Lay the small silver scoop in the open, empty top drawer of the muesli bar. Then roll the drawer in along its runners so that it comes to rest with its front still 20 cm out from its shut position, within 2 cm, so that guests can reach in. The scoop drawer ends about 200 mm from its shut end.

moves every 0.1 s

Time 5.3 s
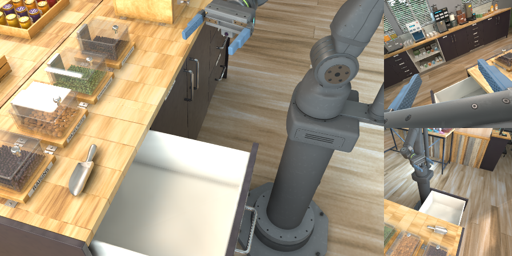C547 R506614419445512417417504555110

R500500500500500500497
R496503499500500499500
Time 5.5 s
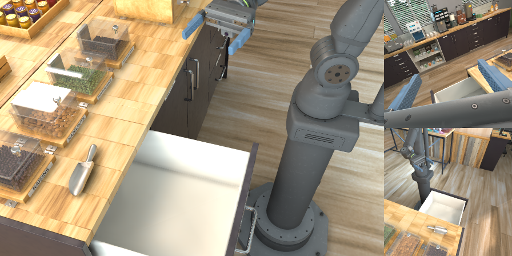C547 R506614419445512417417504555110

R490507498500499498493
R480514496502497495500
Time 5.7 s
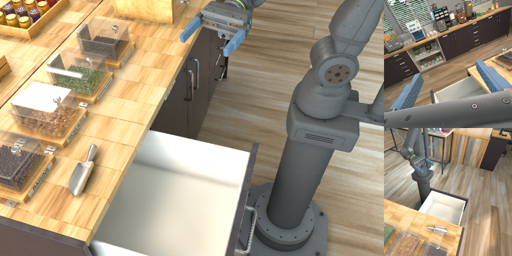C547 R503616418447513417416505554103

R470520494504495493497
R461526493506494492500
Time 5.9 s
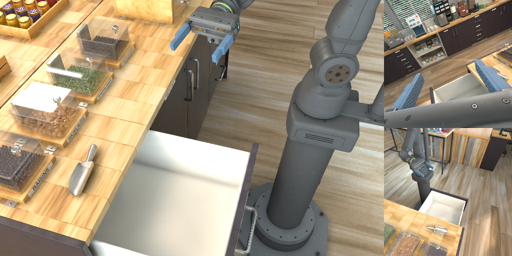C547 R496621417451519415414508551100

R457529492508493493496
R456531492509493493500
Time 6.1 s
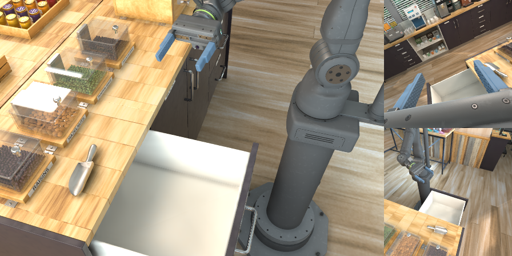C547 R487627415457526414412510547096

R454532491510493494497
R454531492510493495500
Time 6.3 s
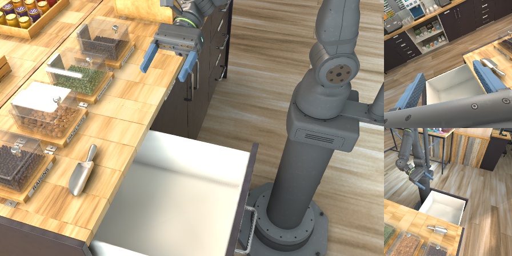C547 R477633413462534414410510543093

R454531492510494497496
R454531492510494498500
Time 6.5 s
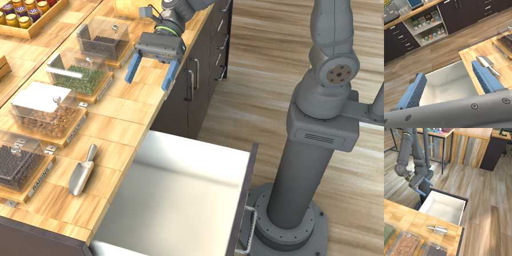C547 R467640412467541415409509540089

R455530492510494498497
R455530493510494499500
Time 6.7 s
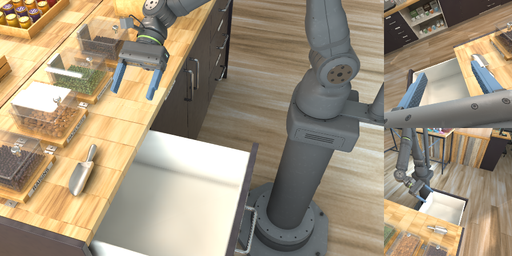C547 R458646410472548417407508536086

R454530493510495500496
R455531493510495501500
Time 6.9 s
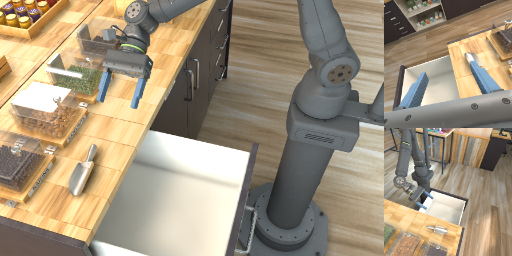C547 R449652409475554419406505532082

R455533491510495501497
R458535490510495501500
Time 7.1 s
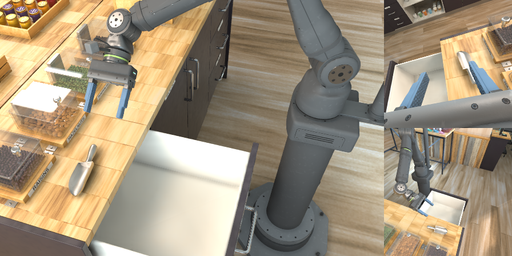C547 R442658407478558422405503529079

R460538489510496502497
R467541488510496501500
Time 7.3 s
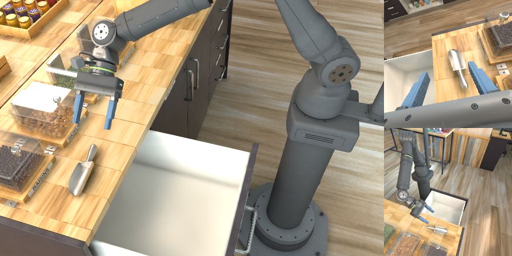C547 R431668404480565426403500526076

R477541487509496500500
R486535488506496499500
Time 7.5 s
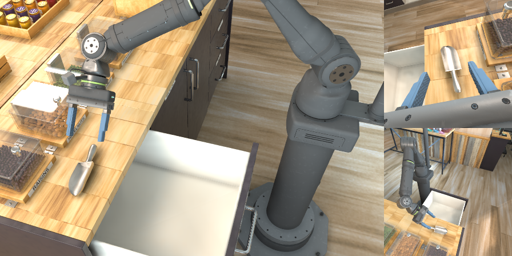C547 R427676402483569430403499522076

R494525491503498499500
R498515495501499499500
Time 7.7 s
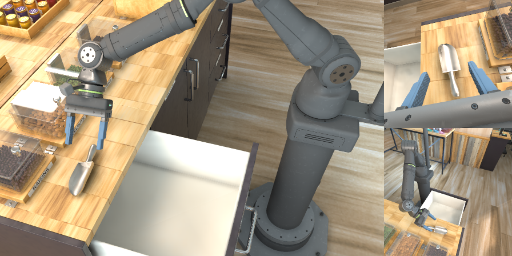C547 R426681400485570431402499521076

hold
hold
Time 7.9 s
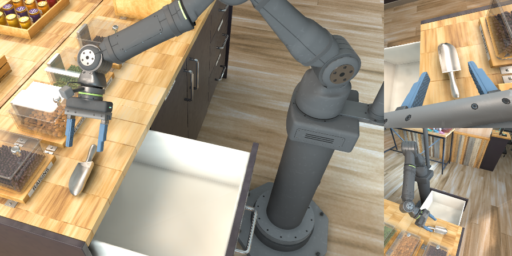C547 R426682400485570431402500520076

hold
R500501500
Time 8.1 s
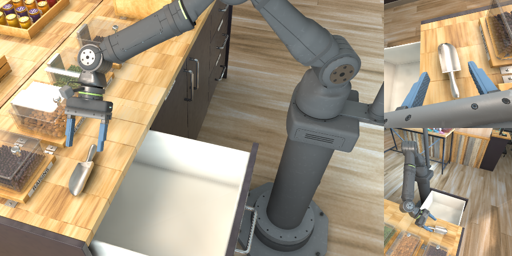C547 R426682400485570431402500521076

R500505497
R499512494
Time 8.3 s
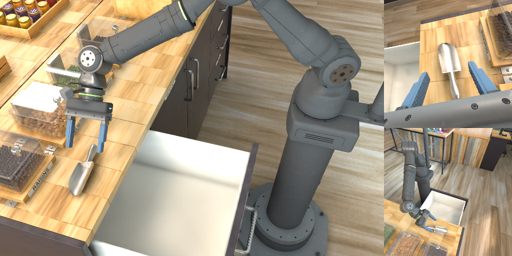C547 R426683399485570431402500521076

R498520490
R497525488
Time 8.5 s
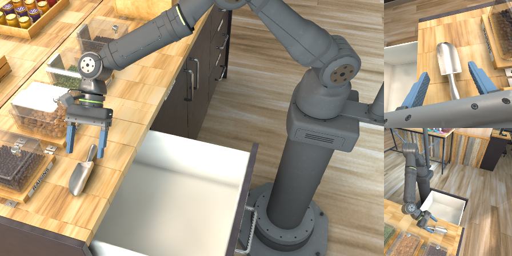C547 R426688397485570431402500521076

R497524488
R497519491
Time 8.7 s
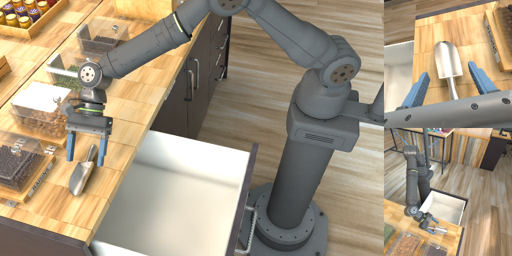C547 R425692394485570431402500520076

R498514494
R499510496
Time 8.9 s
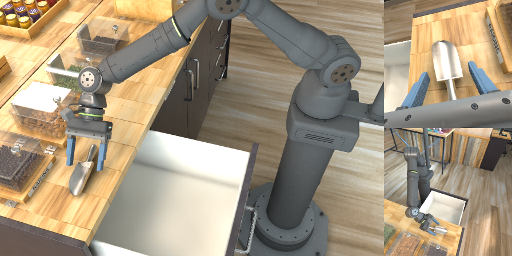C547 R425695393485570431402500521076

R500506497
hold
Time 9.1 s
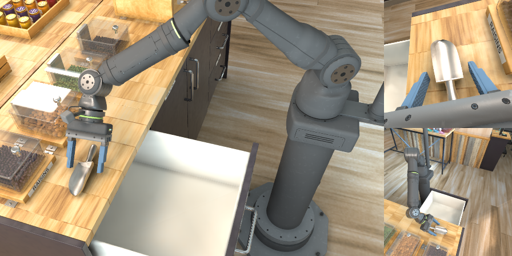C547 R424696393485570431402500521076

hold
R500499500500500500460
R500500500500500500460
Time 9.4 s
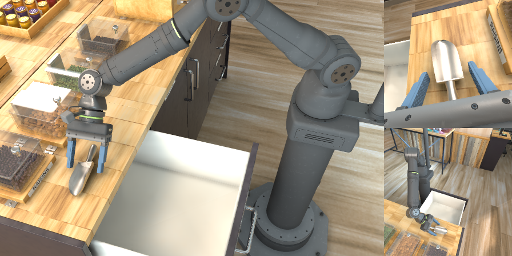C547 R425696393485570431402500521076

R500500500500500500460
R500500500500500500460
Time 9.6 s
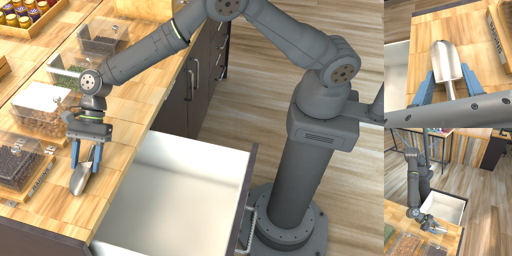C547 R424696393485570431402500521051

R500500500500500500460
R500500500500500500490
R500500500500500500490
R500500500500500500490
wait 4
R500493500
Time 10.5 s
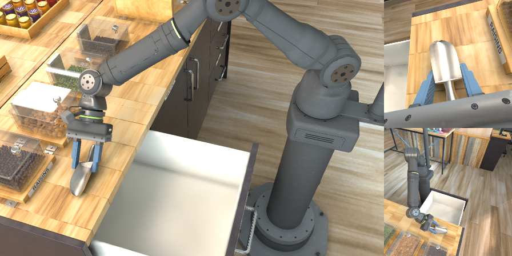C547 R425696393485570431402500521047

R502484500
R508474498
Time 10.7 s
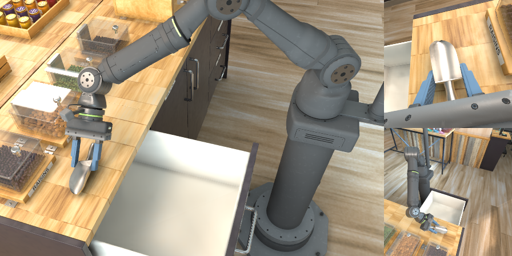C547 R425693393485570431402500521047

R514470497
R516473497
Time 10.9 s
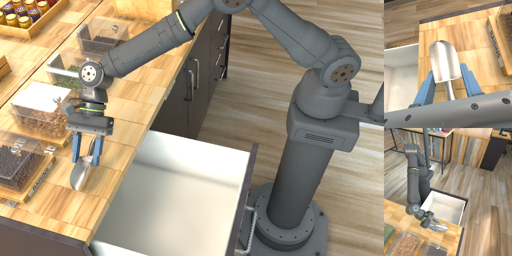C547 R427687392485570431402500521047

R514482498
R509492498
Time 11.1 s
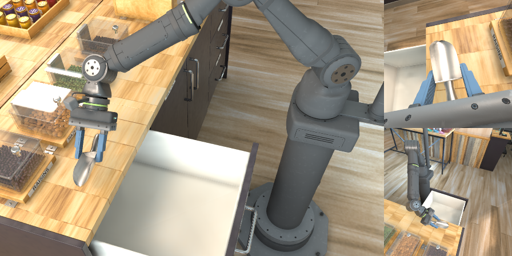C547 R431683392485570431402500521047

R503497499
hold
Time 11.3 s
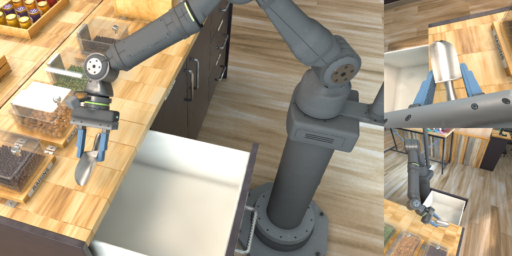C547 R431682391485570431402500521047

hold
R507500498
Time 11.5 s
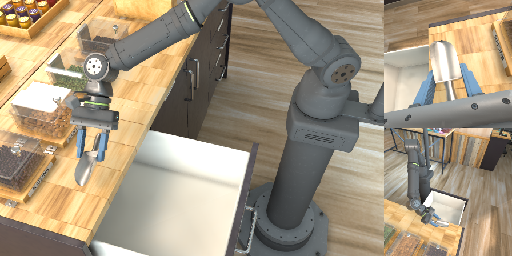C547 R431682391485570431402500521047

R515500494
R528499488
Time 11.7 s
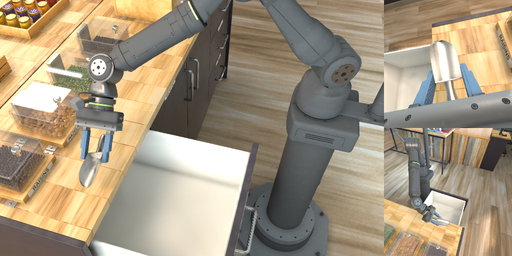C547 R435682390485570431402500521047

R538500484
R546500481
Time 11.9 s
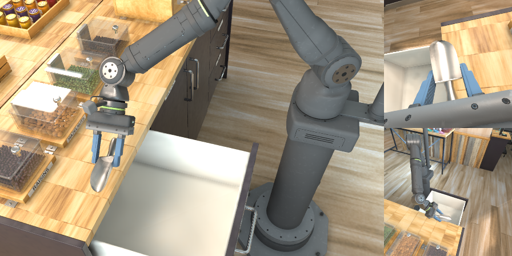C547 R444682386485570431402499521047

R549502480
R552505479
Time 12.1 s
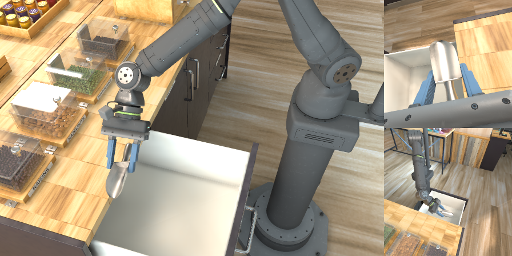C547 R455683382485570431402499521047

R551509479
R550515480
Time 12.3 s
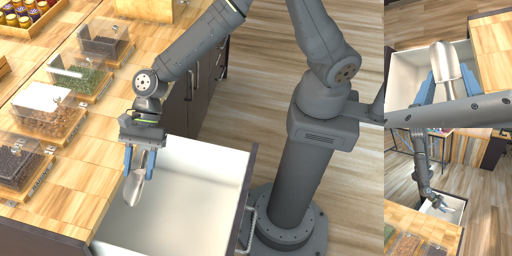C547 R465685377485570431402499521047

R547520481
R545528482
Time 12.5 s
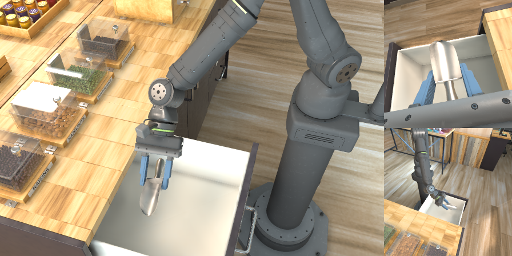C547 R475690373485570431402499521047

R539534485
R533543488
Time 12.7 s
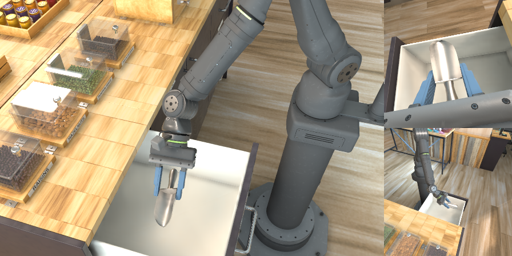C547 R483697370485570431402499521047

R525548491
R517552494
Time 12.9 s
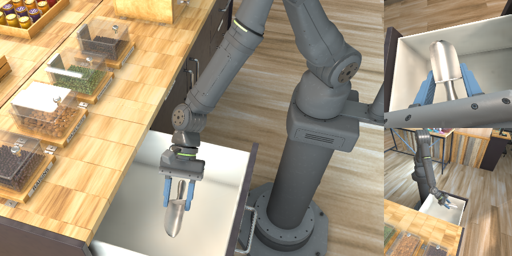C547 R488708368485570431402500521047

R511553496
R508554497
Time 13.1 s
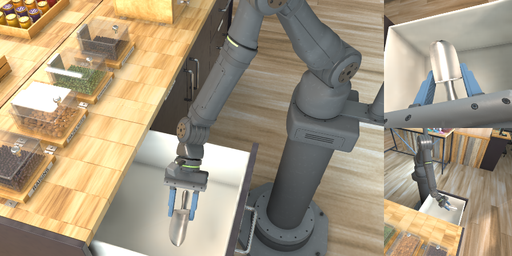C547 R489717368485570431402500521047

R508554498
R507554498
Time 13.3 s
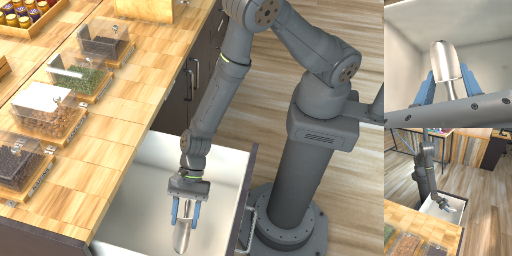C547 R491731367485570431402500521047

R506555498
R505552499
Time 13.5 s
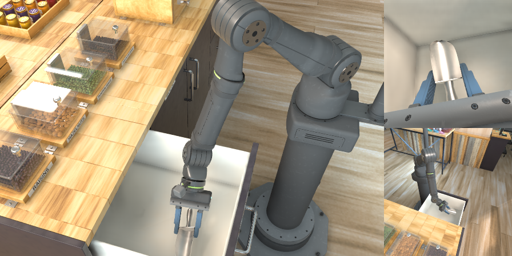C547 R492742367485570431402500521047

R503544500
R501533500
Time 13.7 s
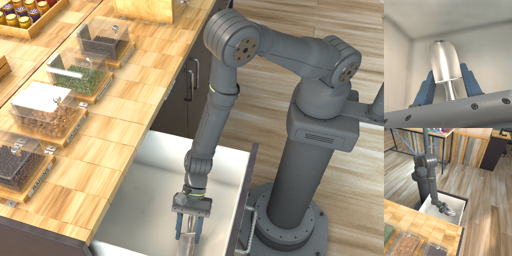C547 R493751367485570431402500521047

R500523500
R500515501
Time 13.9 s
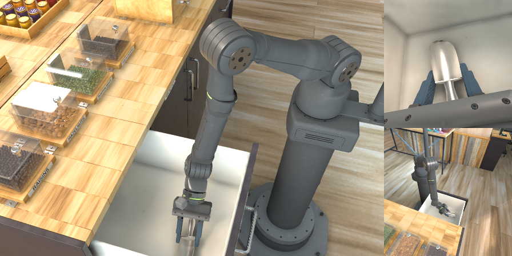C547 R493755367485570431402500521047

R500511500500500500529
R500507500
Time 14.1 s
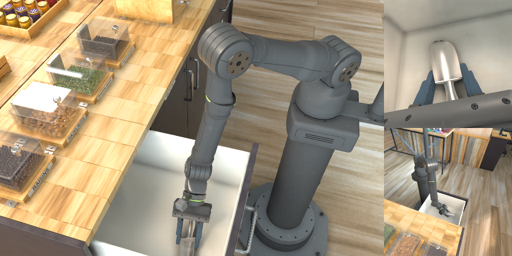C547 R493757367485571431402500521048

hold
hold
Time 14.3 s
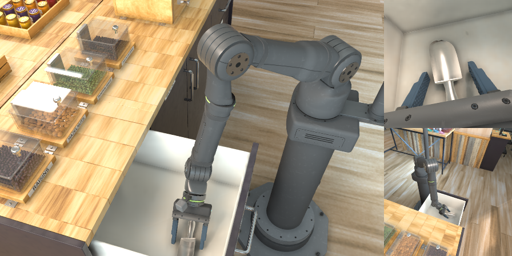C547 R493758367485570431402500521076

hold
hold
R500493500
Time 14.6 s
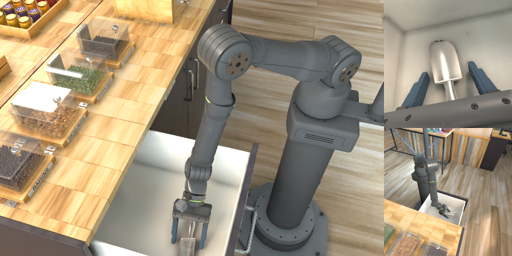C547 R493758367485570431402500521076

R500484500
R502470500
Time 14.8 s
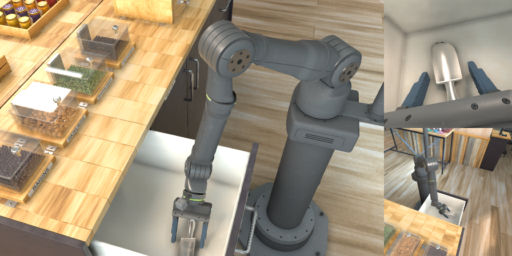C547 R493756367485570431402500521076

R504459500
R509451500
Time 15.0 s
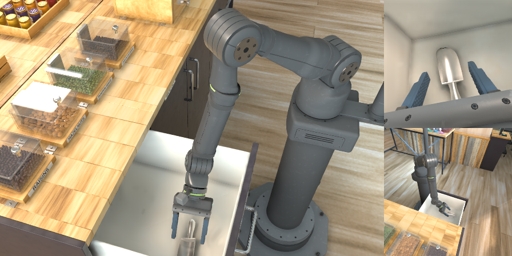C547 R494746367485570431402500521076

R513450500
R517447500500499500500
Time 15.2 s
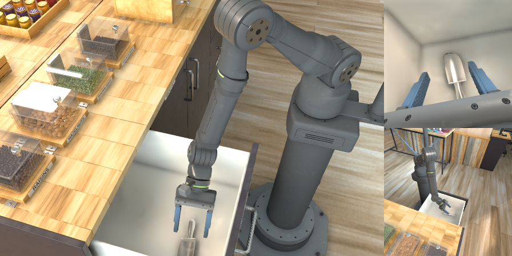C547 R495739367485570431402500521076

R518449500500498500500
R519450501500498500500
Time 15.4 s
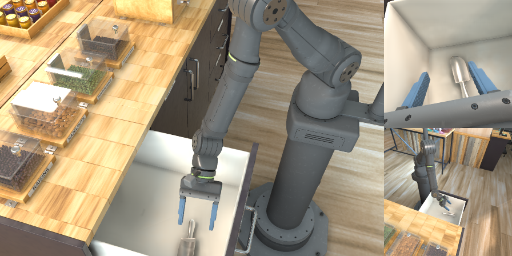C547 R500725367486571431402499520076

R521448501500498499500
R524452500500498499500
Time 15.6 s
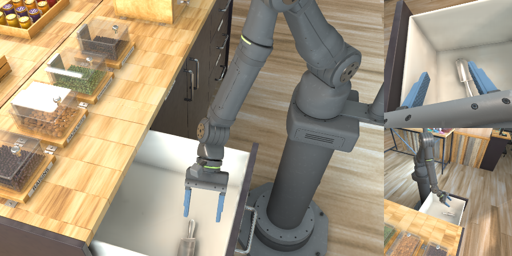C547 R504714367487571430402500519076

R530456500500498500500
R539464500500498500500
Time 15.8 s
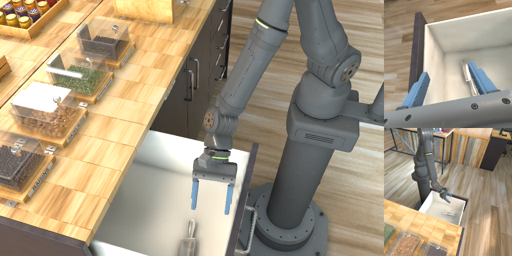C547 R510705367488571430402500517076

R546472501500498500500
R551485501
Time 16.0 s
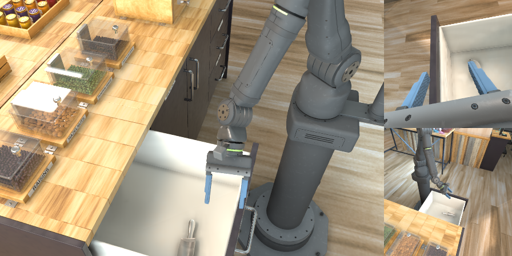C547 R519699367488571430401500516076

R555493500500498500500
R554499500
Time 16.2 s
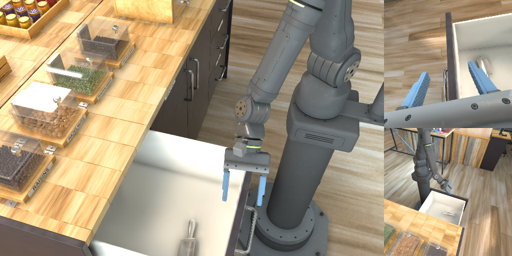C547 R531697367489571430401499515076

R552503501500498500500
R546511501
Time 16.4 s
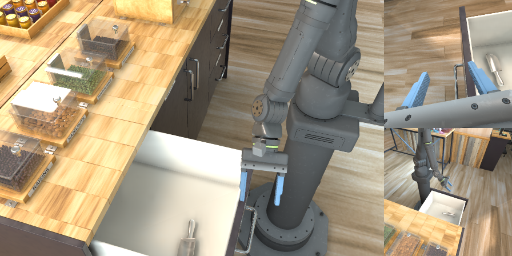C547 R542697368489571430401499514076

R536520501500498499500
R521531501
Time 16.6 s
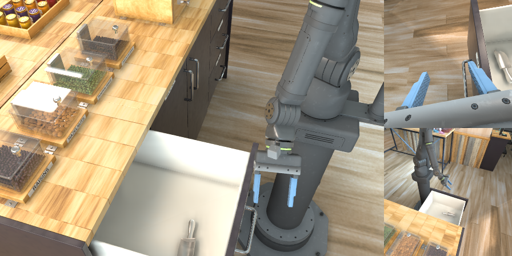C547 R548700368490571430401499514076

R509537502
R500532501
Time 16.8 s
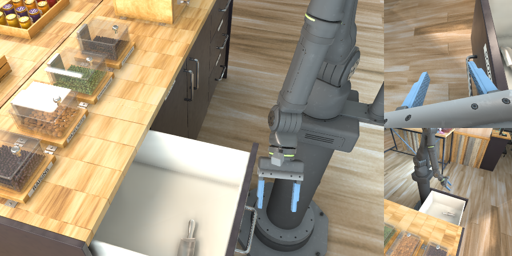C547 R552707368491571430401500513076

R499523501
R499511500
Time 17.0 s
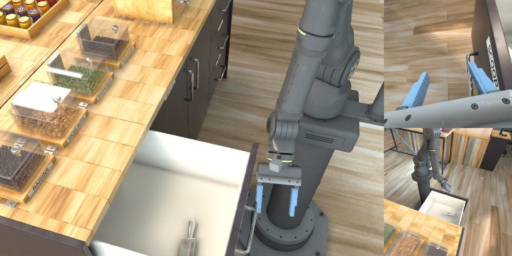C547 R552714368491571430401500512076

hold
R500500500
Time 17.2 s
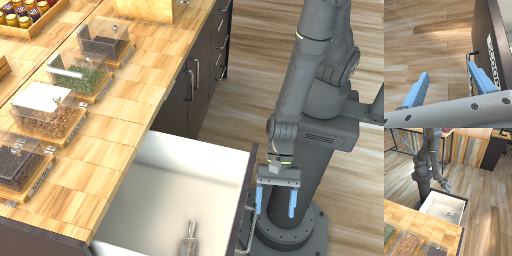C547 R552715368491571430401500513076

hold
R499500500
R494500502
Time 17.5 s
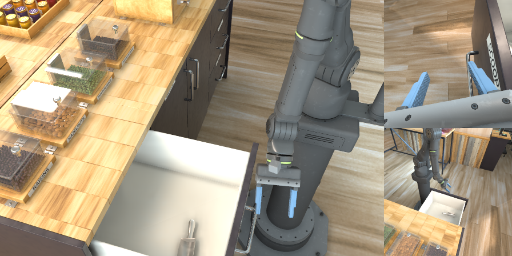C547 R551715368491571430401500512076

R489500504
R484500505
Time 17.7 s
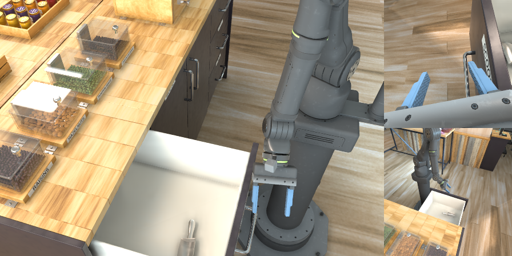C547 R549715369491571430401500513076

R480500505
R473500508
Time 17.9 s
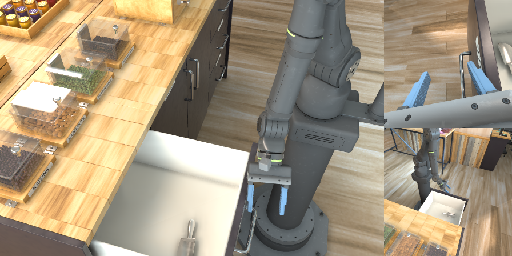C547 R546715370492571430401500512073

R464500511
R455500513
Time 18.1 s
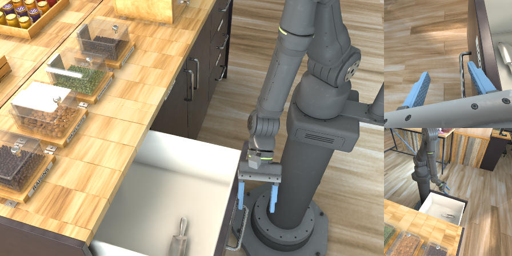C547 R538715373491571430401500512073

R450500515
R449500515
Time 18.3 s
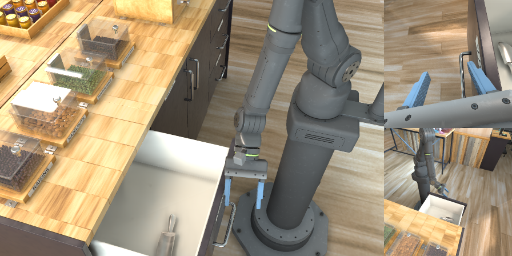C547 R528715375491571430401500512073

R448500515
R452500514
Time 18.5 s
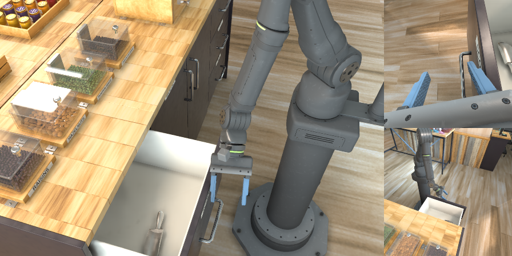C547 R521715378491571430401500512074

R457500512
R469500509
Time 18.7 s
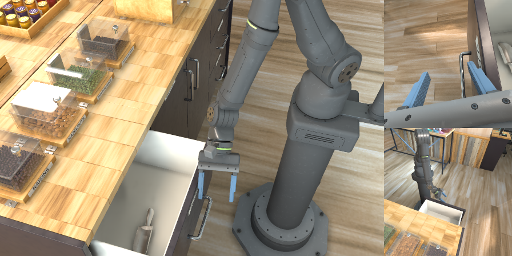C547 R512715381491571430401500513074

R478500506
R487500503
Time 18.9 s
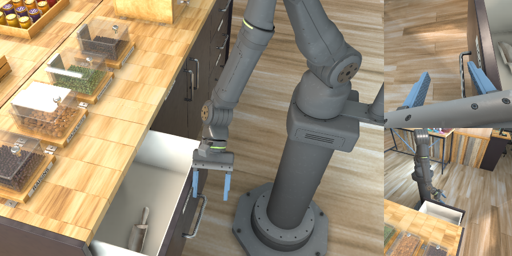C547 R509715382491571430401500513074

R492500502
hold
hold
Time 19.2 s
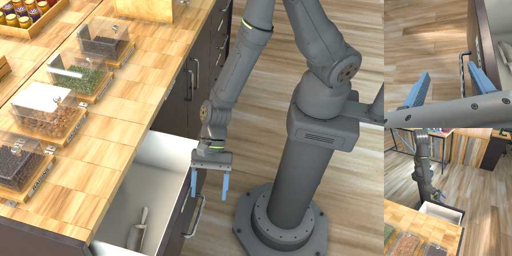C547 R508715382491571430401500513074

hold
R502498499499500500509
R508494497499500500516
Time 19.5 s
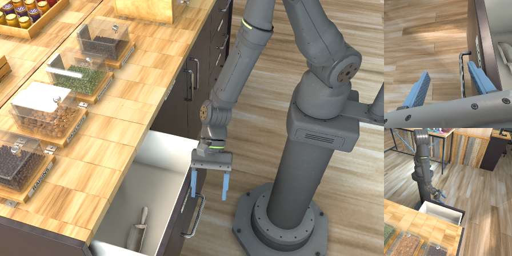C547 R508715382491571430401500513075

R518487494
R523479492500500500517
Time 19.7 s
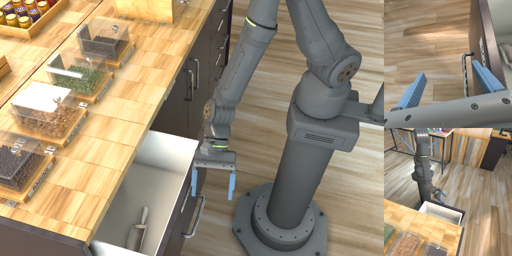C547 R510713381491571430401500513089

R522468493
R517460495500500500507
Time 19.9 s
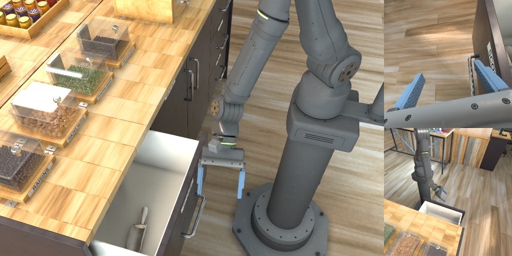C547 R515708379491571430401499513096

R512458496
R508462497500499500507
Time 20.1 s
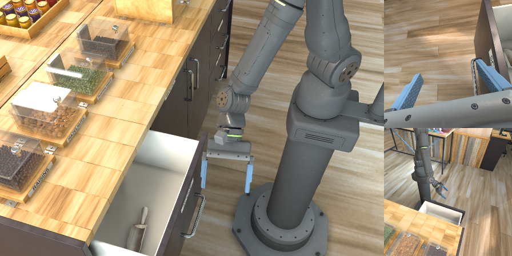C547 R519697378490571430401499513103

R505471498
R503482499
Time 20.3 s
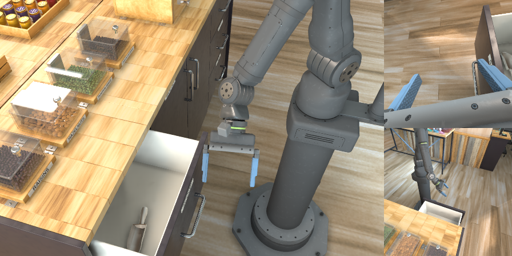C547 R520691378491571430401499512110

R501491499
R500497500
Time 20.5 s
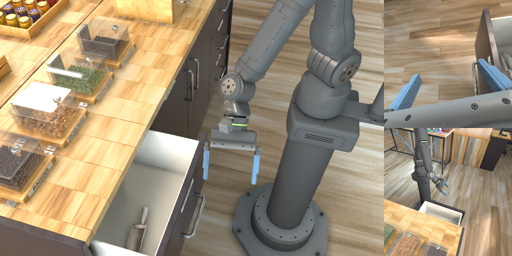C547 R521688378491571430401499512110

hold
hold
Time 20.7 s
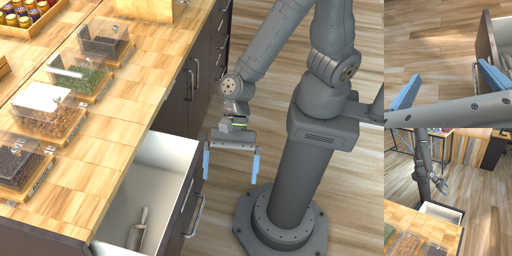C547 R520688378491571430401499512110

hold
hold
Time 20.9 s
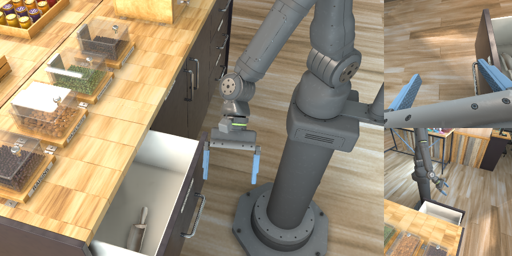C547 R520688378491571430401499512110

hold
hold
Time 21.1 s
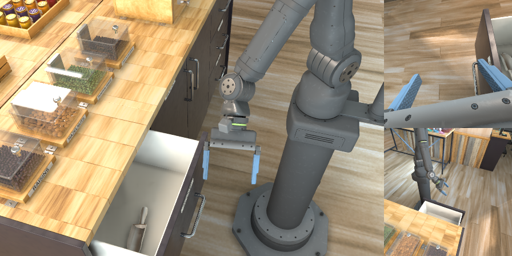C547 R520688378491571430401499512110

hold
hold
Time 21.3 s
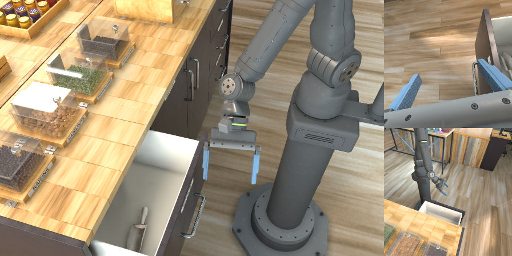C547 R520688378491571430401499512110

done
